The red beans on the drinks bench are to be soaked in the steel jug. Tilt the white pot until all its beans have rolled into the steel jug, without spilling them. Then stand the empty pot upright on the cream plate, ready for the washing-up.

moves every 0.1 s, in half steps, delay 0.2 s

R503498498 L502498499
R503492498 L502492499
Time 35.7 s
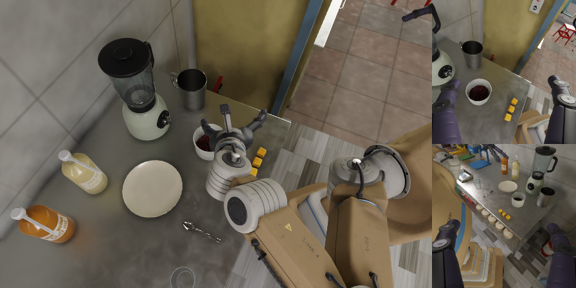C561 R629619393420550466463505593126t500426646i500574647e738607408 L509642342508554584597476506126t500575646i500426647e545605239

R502480499e492496511 L503480498e496488497
R501464497e486486517 L503464496e495474496
R501452497e486474517 L503450498e495462496
R503444498e486466512 L502442499e496458497
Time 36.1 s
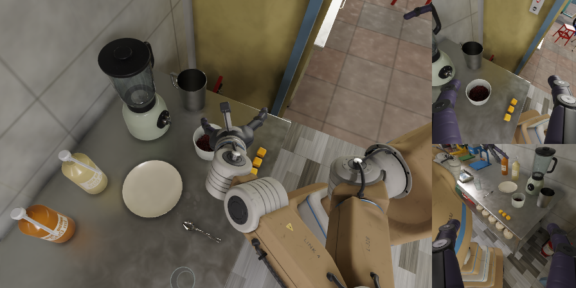C561 R629615393420550466464505593126t500426646i500574647e737606409 L509638342508554584597476506126t500575646i500426647e544602239

R503442498e487464510 L502442499e497458499
R503450498e489466509 L502450499e497462499
R502460499e491470508 L503458498e496466497
R502458499e492468507 L503458498e496464497
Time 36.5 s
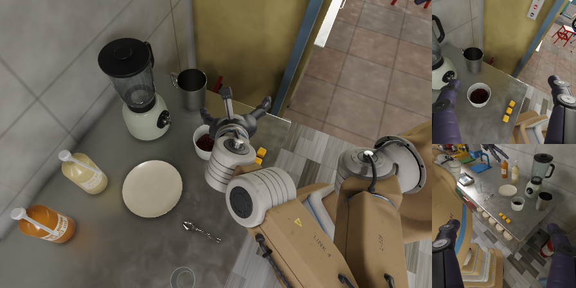C561 R629604393421550466464505593126t500426646i500574647e734599411 L509628342508554584597476506126t500575646i500426647e544594239

R503458496e492468507 L503458498e496462497
R503458496e491468508 L502458499e496462500
R503468498e491476509 L502466499e495466498
R502482499e493488508 L502480499e495478498
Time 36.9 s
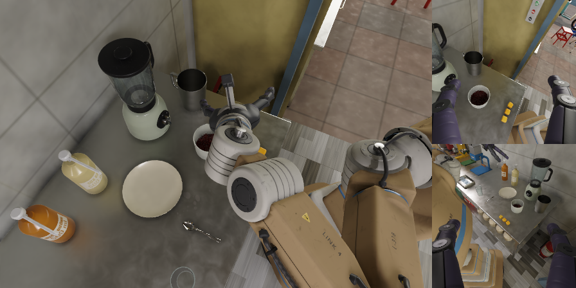C561 R629596393420550466463505593126t500426646i500574647e733592413 L509619342508554584597476506126t500575646i500426647e543587238

Re496496505
hold
R503496498
hold
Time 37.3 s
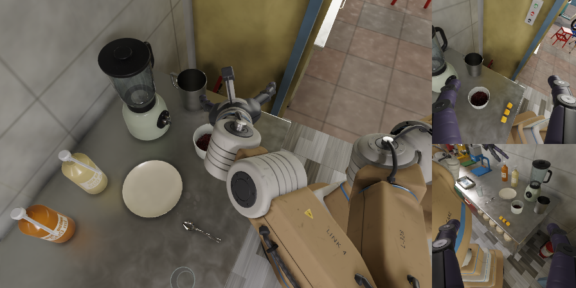C561 R628594393421550466464505593126t500426646i500574647e732591414 L509617342508554584597476506126t500575646i500426647e542584238

hold
L500500500
L494508506499496498500
L485520515496492497500
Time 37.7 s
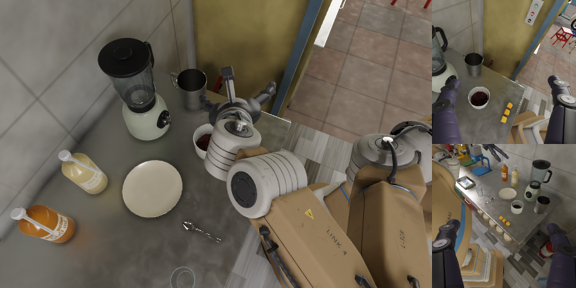C561 R629594393421550466464505593126t500426646i500574647e732591414 L508618342508554584597476506126t500575646i500426647e542584238

L476536523494488497500
L467556532494482497500
L461576536491478496500e443510530
L461594536486474496500e433516540
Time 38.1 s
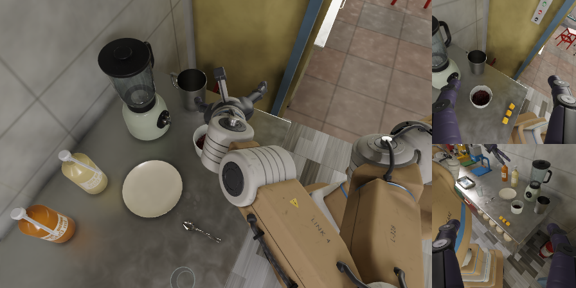C561 R629594394420550466464505593126t500426646i500574647e732591414 L503625347503557582595474515126t500575646i500426647e536583242

L461612533481472499500e427520550
L466630529478468501500e425526558
L475646521474468503500e423536566
L487648510472470507500e426548572
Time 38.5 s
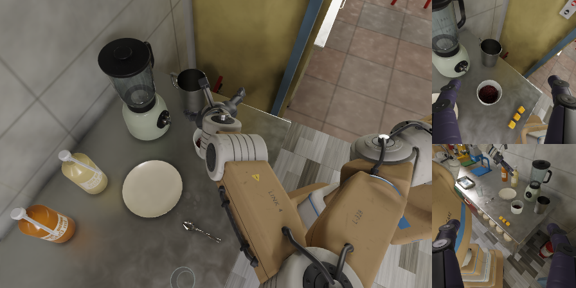C561 R629594393420550466464505593126t500426646i500574647e732591414 L494649355489566574590475536126t500575646i500426647e521588251

L498646508472470511500
L506632515478472517500
L516608528487474519500
L525592536495474519500
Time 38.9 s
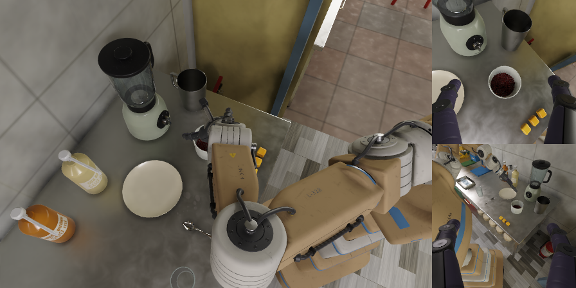C561 R628594393420550466464505593126t500426646i500574647e732591414 L492678357472577558582488556126t500575646i500426647e507599266

L536578535501472518500
L543566524503472517500e489620575
L551556513504472516500e505624562
L553550500505470513500e520624548
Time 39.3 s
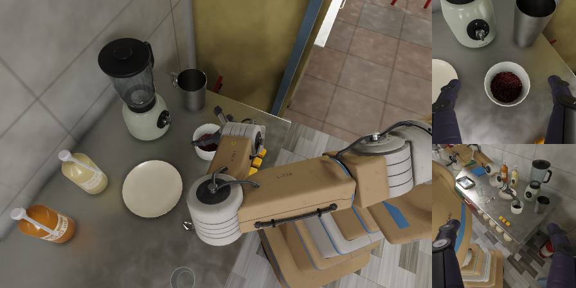C561 R628594394421550466464505593126t500426646i500574647e732591414 L497695364454573550571497570126t500575646i500426647e500621283

L552540494507470512500e530610538
L548532487506474510500e536596528
L545524482505476509500e539584520
L536514482504480507500e535566513
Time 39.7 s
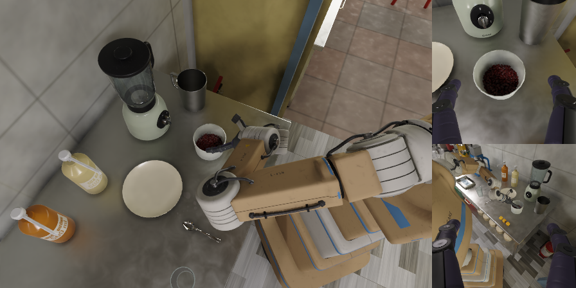C561 R629594393420550466464505593126t500426646i500574647e732591414 L507704363439567542556499583126t500575646i500426647e505643290

L528508484501484506500e530550508
L521504488500490504500e522534506
L511502491501494502500
hold
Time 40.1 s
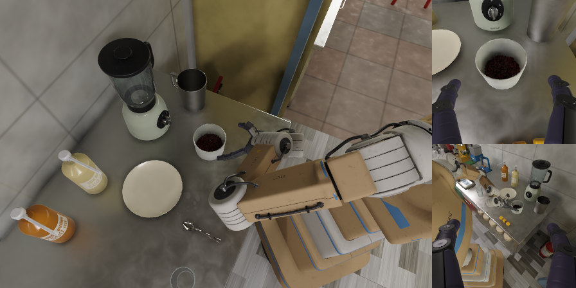C561 R629594393421550466463505593126t500426646i500574647e732591414 L513707360432564536547500588126t500575646i500426647e511653292

hold
hold
hold
L503496498
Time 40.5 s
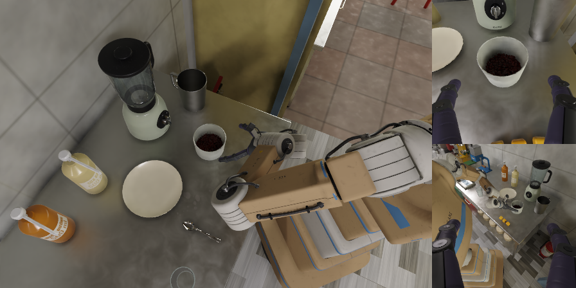C561 R629594394420550466463505593126t500426646i500574647e732591414 L513707360432564535546500589126t500575646i500426647e512653292

L503494496
hold
hold
L502498499
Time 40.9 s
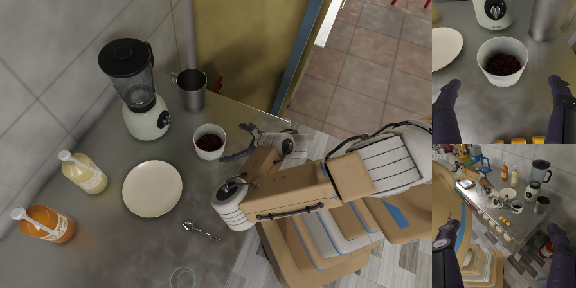C561 R629594394420550466464505593126t500426646i500574647e732591414 L513707360432564535546500589126t500575646i500426647e512653292

hold
L497502502
L485514506
L471530514
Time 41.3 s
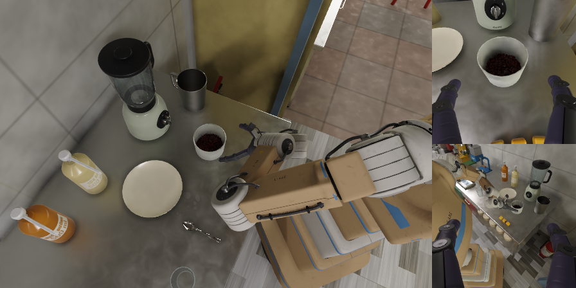C561 R629594394420550466464505593126t500426646i500574647e732591414 L513707360432564535546500589126t500575646i500426647e512653292

L460544523
L455550525
L457544522
L463532516497498499500
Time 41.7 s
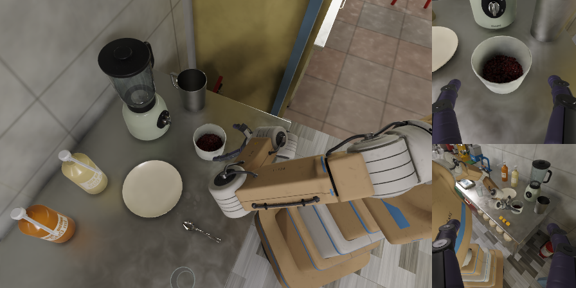C561 R629594393420550466464505593126t500426646i500574647e732591414 L506716364432564536546499589126t500575646i500426647e509649304

L465528511
L466526510
L466524510
L474520507
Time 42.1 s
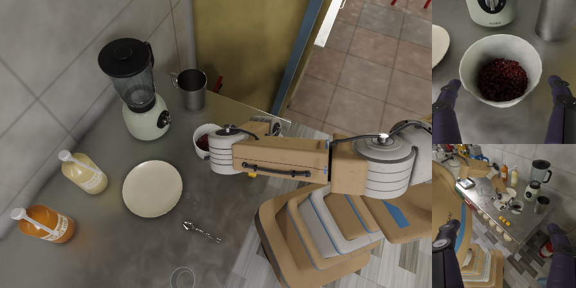C561 R629594394420550466464505593126t500426646i500574647e732591414 L498722368431563535546500589126t500575646i500426647e507637323

L482514508
hold
L499498498500500500500
hold
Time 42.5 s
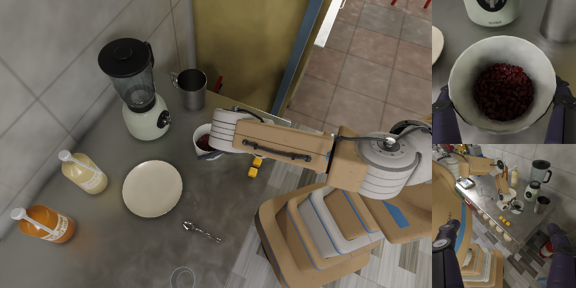C561 R629594394420550466464505593126t500426646i500574647e732591414 L494726370431564535546500589126t500575646i500426647e507633328

hold
L502498499t500491500i500510500
Lt500488500i500512500
Lt500489500i500511500
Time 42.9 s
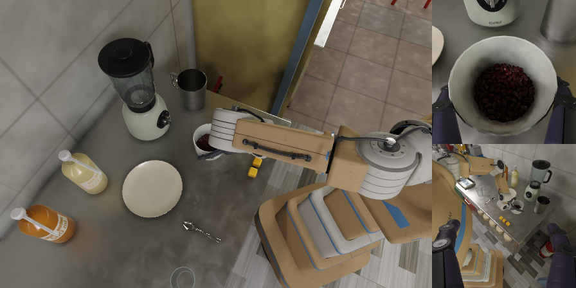C561 R629594394420550466464505593126t500426646i500574647e732591414 L494726370431564535546500589126t500572646i500429647e507633328

Lt500492500i500499500
Lt500501501i500504501
Lt500496503i500518503
Lt500488503i500532502
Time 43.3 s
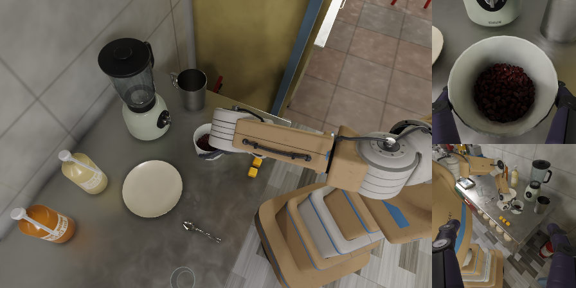C561 R629594394420550466464505593126t500426646i500574647e732591414 L494726370431564535546500589112t500562646i500434647e507633328

Lt500481503i500532502
L502490499t500479502i500532500
L502474499t500478501
L501454502
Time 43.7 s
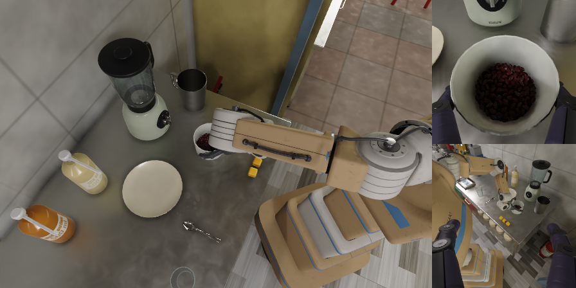C561 R629594394420550466464505593126t500426646i500574647e732591414 L494725370432564535546500589109t500564647i500439647e507633328

L503434505
L501418511503500496500
L499402519508500489500
L499394531511502482500t500481502i500534500
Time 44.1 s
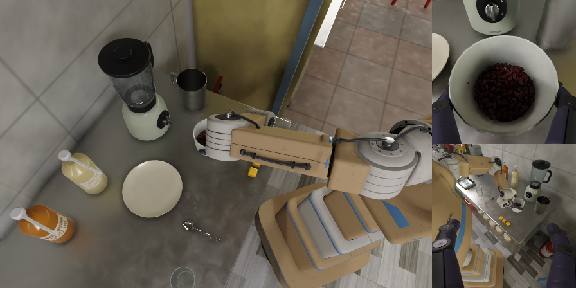C561 R629594393420550466463505593126t500426646i500574647e732591414 L494714371433565535546499589108t500562647i500438647e504632321

L499392539513502479500
L502398552516502475500
L502410565517502472500
L504422580517504470500
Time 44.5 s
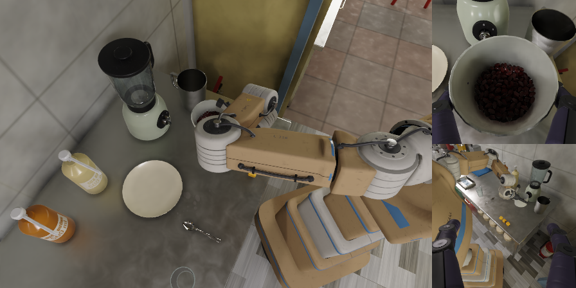C561 R629594393420550466463505593126t500426646i500574647e732591414 L494693379443571542546484588108t500563647i500438647e500621313

L504436594518504467500
L504452601520504466500e503480517
L505464607522504465500
L504474610523504467500
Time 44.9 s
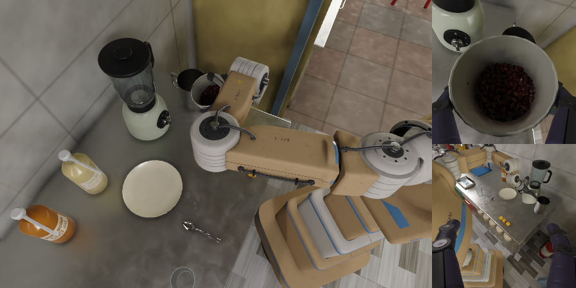C561 R629594394420550466464505593126t500426646i500574647e732591414 L495681397461576552541464584108t500563647i500438647e499615313

L505484607521504468500
L505490607519504469500
L503500595518504471500
L504506576515502478500
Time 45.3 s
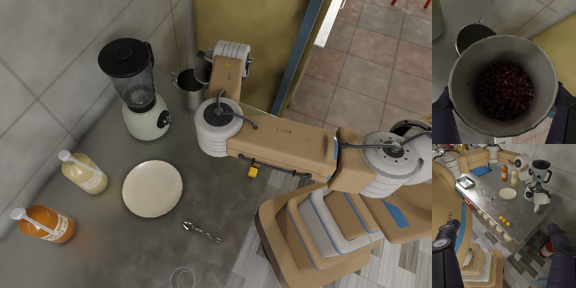C561 R629594394420550466464505593126t500426646i500574647e732591414 L495678420480575563533445577108t500563647i500438647e502616322

L503506554512502484500
L504504537509502491500
hold
hold
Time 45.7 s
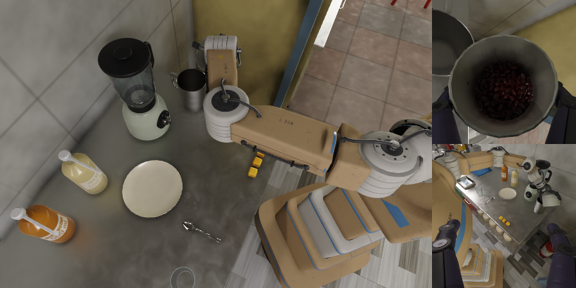C561 R629594394420550466464505593126t500426646i500574647e732591414 L496680433491572568526435572108t500562647i500438647e505619330

hold
hold
hold
hold
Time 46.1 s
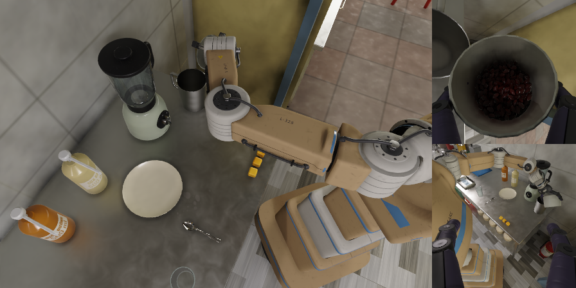C561 R629594393420550466464505593126t500426646i500574647e732591414 L496680433491572569526435571108t500562647i500438647e505620330

hold
L499496498503496494500
L495498498507494487500
L486502496512490480500
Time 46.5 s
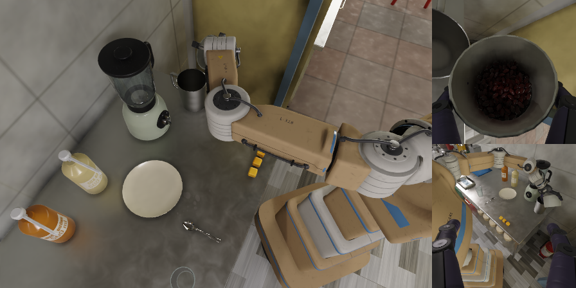C561 R629594394420550466464505593126t500426646i500574647e732591414 L496680434491571569525434571108t500562647i500438647e505620330

L482502496516488475500
L478502494518486471500
L480502493520486470500
L479500491522486469500
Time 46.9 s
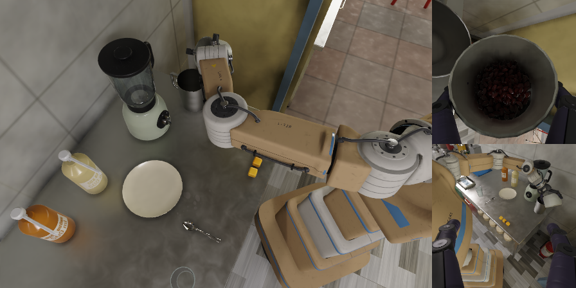C561 R629594394421550466463505593126t500426646i500574647e732591414 L492681434497566575508425566108t500562647i500438647e504624326

L479498491522486469500
L482498492523486471500
L483498491522486474500
L486496492521488477500
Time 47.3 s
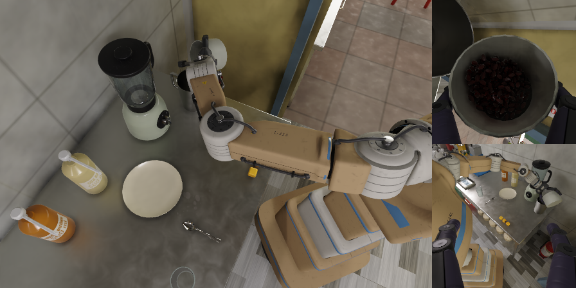C561 R629594393420550466464505593126t500426646i500574647e732591414 L488682433502554584484417553108t500562647i500438647e503629321

L486494492521488479500
L491496491517490481500
L492498491516492484500
L492498491515492485500
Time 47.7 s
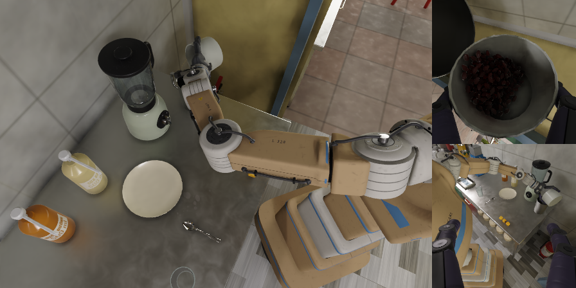C561 R628594393421550466464505593126t500426646i500574647e732591414 L484682432502542591467414540108t500562647i500437647e504634317

L493498492515492485500
L493498492515492487500
L493496492515492487500
L492496491515490487500
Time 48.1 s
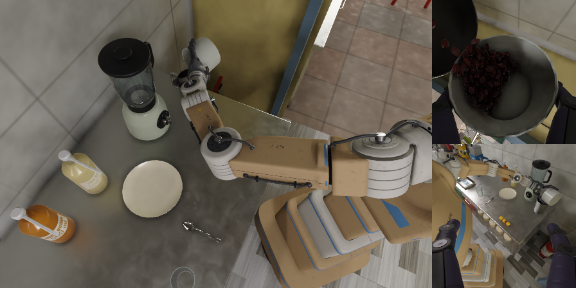C561 R628594393421550466463505593126t500426646i500574647e732591414 L482682430501532595456415529108t500562647i500437647e505639315

L494496490515492487500
L494498490515492487500
L493496492515492487500
L495496491516492488500
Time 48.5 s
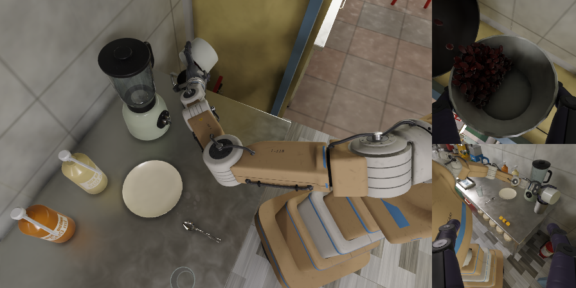C561 R628594393421550466463505593126t500426646i500574647e732591414 L480682429498522597447417518108t500562647i500438647e507643313

L494496490516490488500
L496496489516492488500
L496496489518492487500
L494496490518492487500
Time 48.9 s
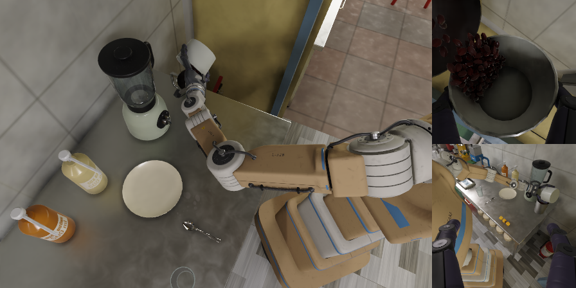C561 R629594393421550466463505593126t500426646i500574647e732591414 L478682427493512599439421505108t500562647i500438647e509648312

L496498489516492488500t500480502i500535500
L497496490513492490500
L500496491510494494500
L500494496507496496500
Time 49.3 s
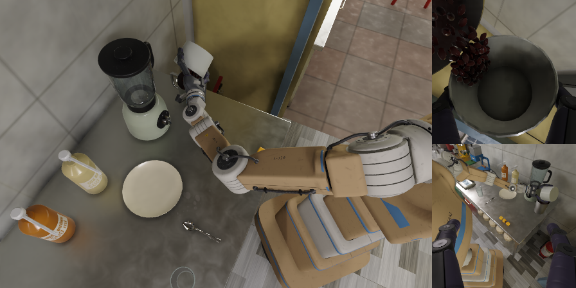C561 R629594394421550466464505593126t500426646i500574647e732591414 L477682425489502599433426493108t500562647i500438647e512653312

hold
hold
hold
hold
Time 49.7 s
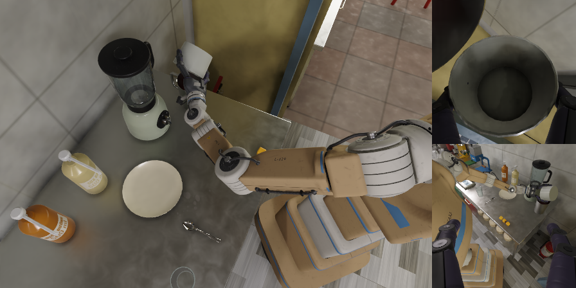C561 R629594394421550466464505593126t500426646i500574647e732591414 L476682425487499599431428490108t500563647i500438647e513654312

hold
L505496497
hold
hold
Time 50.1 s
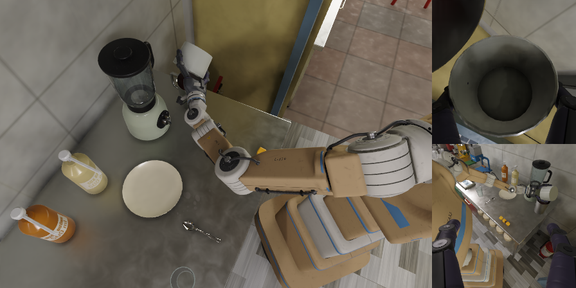C561 R629594393421550466463505593126t500426646i500574647e732591414 L476682425487499599431428490108t500563647i500438647e513654312

hold
hold
L505490488497502506500
L509484475492502514500
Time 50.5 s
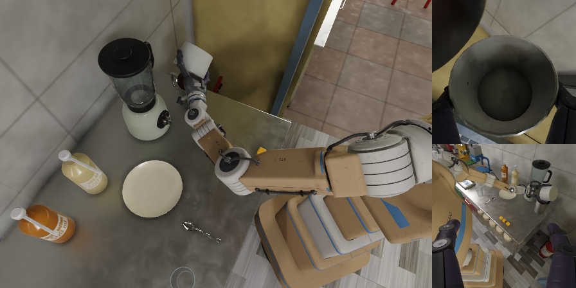C561 R629594393420550466464505593126t500426646i500574647e732591414 L476682425487499599431428490108t500563647i500438647e513654312

L512482456487502521500
L514482444483502528500
L510486437481504531500
L507490434479502532500
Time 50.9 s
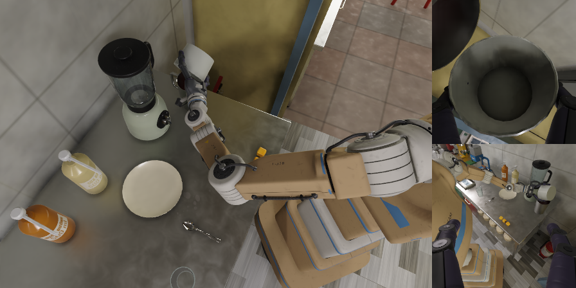C561 R629594393421550466463505593126t500426646i500574647e732591414 L478679417487506599442419497108t500562647i500438647e508648301

L501494433477502533500
L499496432476500532500
L497500433476500532500
L496504431476500532500
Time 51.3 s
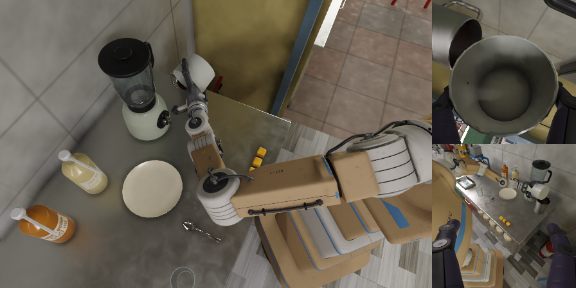C561 R628594393421550466463505593126t500426646i500574647e732591414 L478679404485519597462408512108t500562647i500438647e503636289

L494504432475498530500
L493506435475498530500
L492508436474498528500
L490508437473496529500
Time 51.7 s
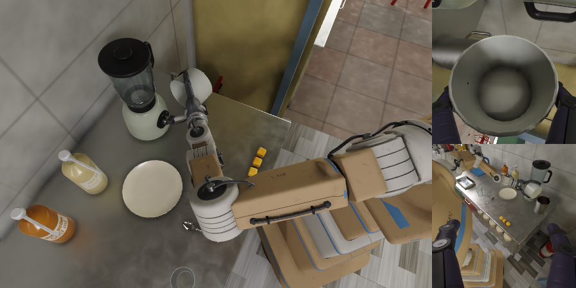C561 R628594393421550466463505593126t500426646i500574647e732591414 L476681390478531592482406528108t500562647i500438647e501625281

L488510438473496529500
L488512438473496529500
L489514440473496525500
L489514440471494526500
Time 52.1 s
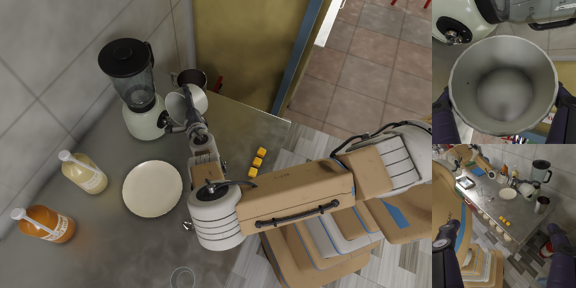C561 R628594393421550466463505593126t500426646i500574647e732591414 L473684377468543584500411546108t500562647i500438647e501615277

L487514441471494526500
L485516440470494524500
L483518441469494522500
L484520443467494523500
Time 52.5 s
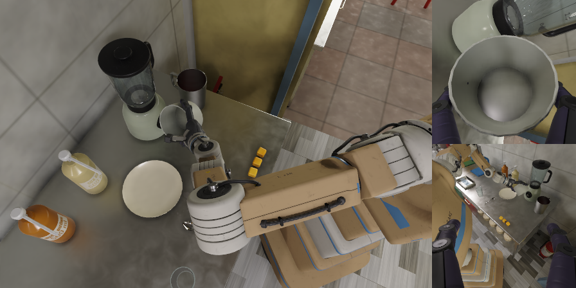C561 R628594393421550466463505593126t500426646i500574647e732591414 L470688364457553573513424563108t500563647i500438647e502609275

L485520444467494523500
L484522443466494521500
L482524444468494520500
L480524445466494521500
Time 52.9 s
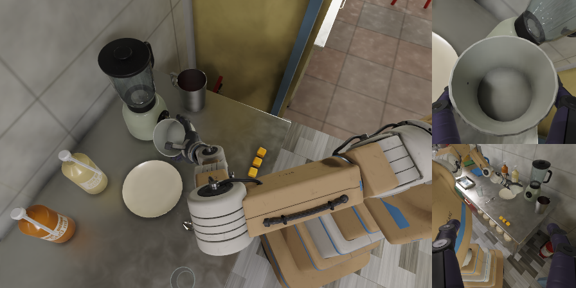C561 R628594393421550466463505593126t500426646i500574647e732591414 L465694353445561558520443580108t500563647i500438647e502607275

L479526446465494520500
L479526450466494517500
L477530451465494515500
L475530452463494516500
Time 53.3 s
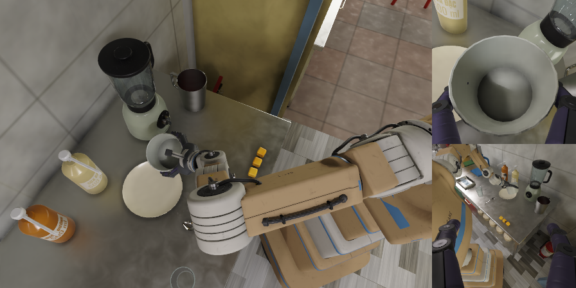C561 R628594393421550466464505593126t500426646i500574647e732591414 L460700341435564540523467591108t500563647i500438647e502609275

L475534455463494516500
L474538457465496515500
L466546460475496509500
L461552462487496505500
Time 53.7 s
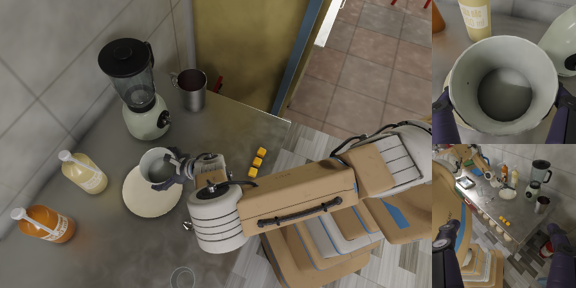C561 R628594393421550466464505593126t500426646i500574647e732591414 L454708332426564521523494597108t500563647i500438647e502616277

L466546473495498503500
L478532485
L490516494
hold
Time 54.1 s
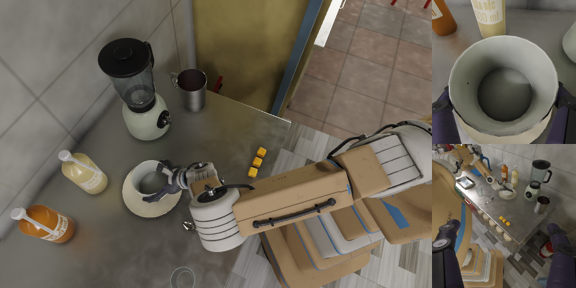C561 R628594393421550466464505593126t500426646i500574647e732591414 L447718326425564516521501598108t500563647i500438647e502625278

hold
hold
L502496499
hold
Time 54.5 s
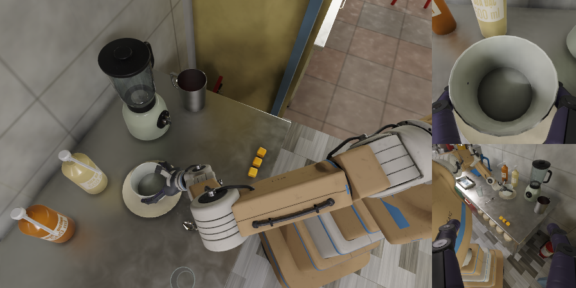C561 R629594393420550466464505593126t500426646i500574647e732591414 L446718326425564516521501598108t500563647i500438647e502626278

L502498499
L503502501
L504506500
L503508498
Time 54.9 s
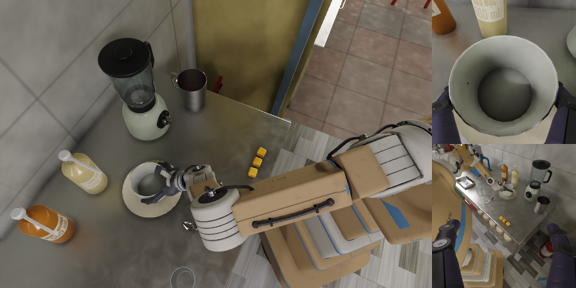C561 R628594393421550466464505593126t500426646i500574647e732591414 L446719326425564516521500598108t500563647i500438647e502626279

L501508497
L502508499
L502508499
L502508499
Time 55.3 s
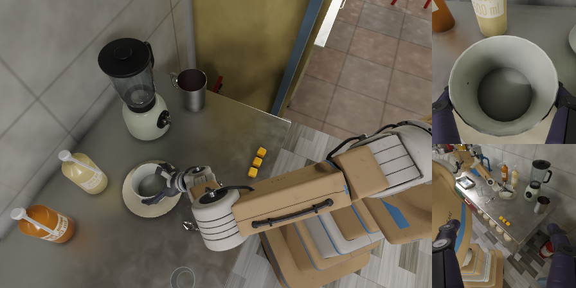C561 R628594393421550466464505593126t500426646i500574647e732591414 L446722326425564516521500598108t500563647i500438647e503629279

L503506498
L503508498
L503508498
L502508499
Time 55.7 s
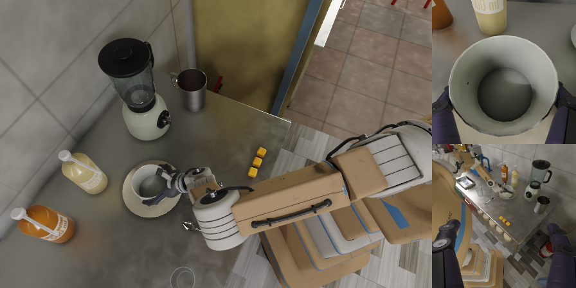C561 R628594393421550466464505593126t500426646i500574647e732591414 L446724326425564516521500598108t500563647i500438647e503631279

L503496498
hold
hold
hold
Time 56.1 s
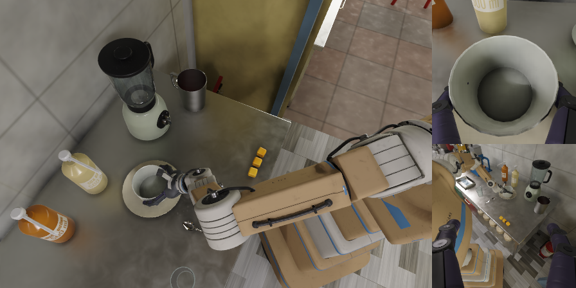C561 R629594393420550466464505593126t500426646i500574647e732591414 L446724326425564516521500598108t500563647i500438647e504631280

hold
hold
Lt500486502i500525502
Lt500496501i500507501
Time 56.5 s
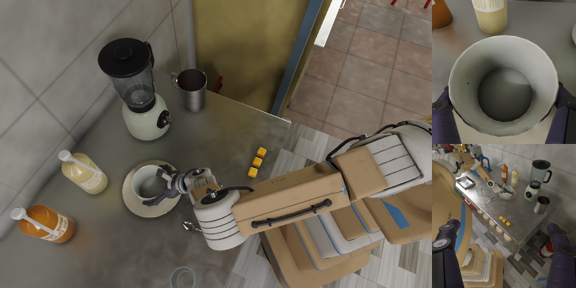C561 R628594393421550466464505593126t500426646i500574647e732591414 L446724326425564516521500598108t500563647i500438647e503631280

Lt500501500i500499500
L503496501t500503500i500497500
Lt500505500i500495500
Lt500509500i500490500
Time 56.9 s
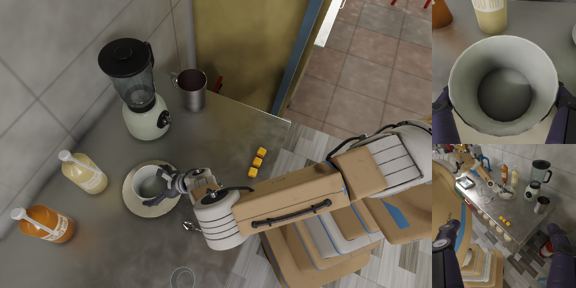C561 R628594393421550466464505593126t500426646i500574647e732591414 L446724326425564516521500598114t500565646i500435646e503631280

Lt500508500i500492500
Li500496500
hold
hold
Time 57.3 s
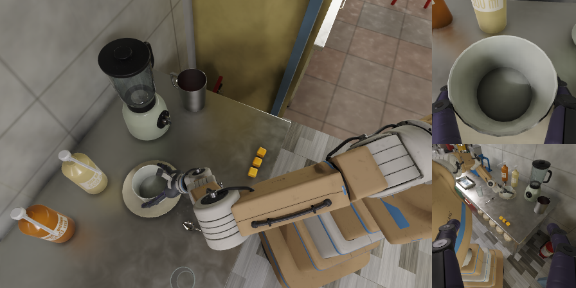C561 R628594393421550466464505593126t500426646i500574647e732591414 L446724326425564516521500598126t500575646i500425646e504631280

L505494497
L518482495
L534468490
L550450488
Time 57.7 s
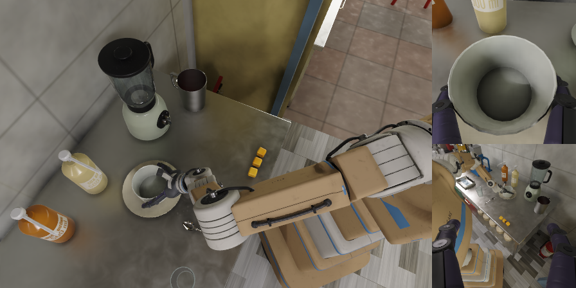C561 R628594393421550466464505593126t500426646i500574647e732591414 L447723326425564516521500598126t500575646i500426646e503630279

L561436486
L567422485
L566416486
L558414488
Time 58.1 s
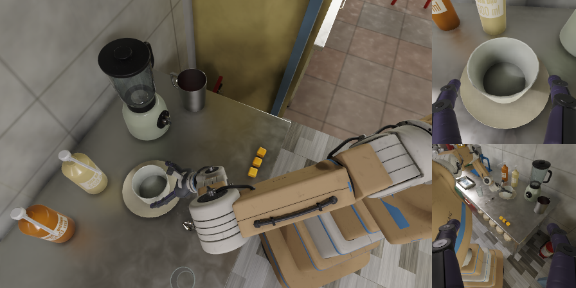C561 R629594393421550466463505593126t500426646i500574647e732591414 L459712323425564516521500598126t500575646i500426646e502617276

L549420489
L535436492
L522456494
L509476495
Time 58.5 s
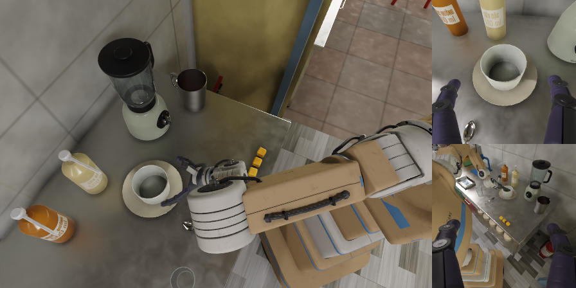C561 R629594393421550466463505593126t500426646i500574647e732591414 L468696321425564516521500598126t500575646i500426646e502603275

hold
hold
hold
L503498498
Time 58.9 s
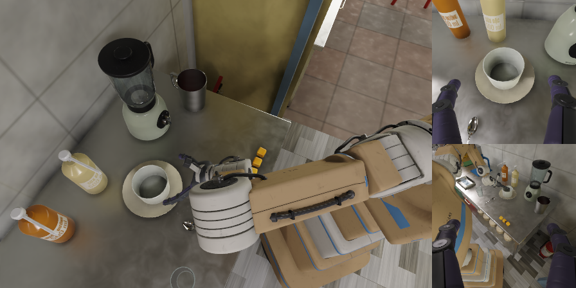C561 R628594393421550466463505593126t500426646i500574647e732591414 L469694321425564516521500598126t500575646i500426646e503600275

hold
hold
hold
hold
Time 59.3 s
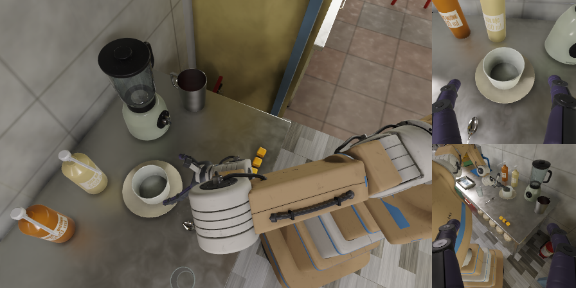C561 R628594393421550466464505593126t500426646i500574647e732591414 L469694321425564516521500598126t500575646i500426646e503600275

hold
hold
hold
hold
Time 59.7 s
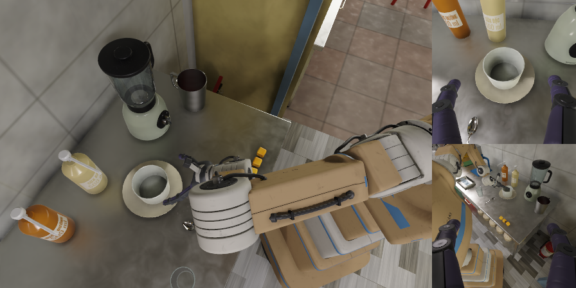C561 R628594393421550466464505593126t500426646i500574647e732591414 L469694321425564516521500598126t500575646i500426646e503600275

hold
hold
hold
hold
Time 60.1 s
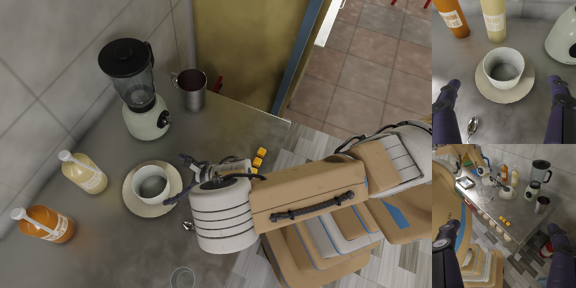C561 R628594393421550466464505593126t500426646i500574647e732591414 L469694321425564516521500598126t500575646i500426646e503600275

hold
hold
hold
hold
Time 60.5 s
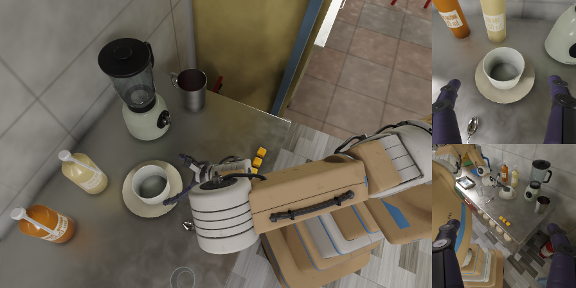C561 R628594393421550466464505593126t500426646i500574647e732591414 L469694321425564516521500598126t500575646i500426646e503600275

done
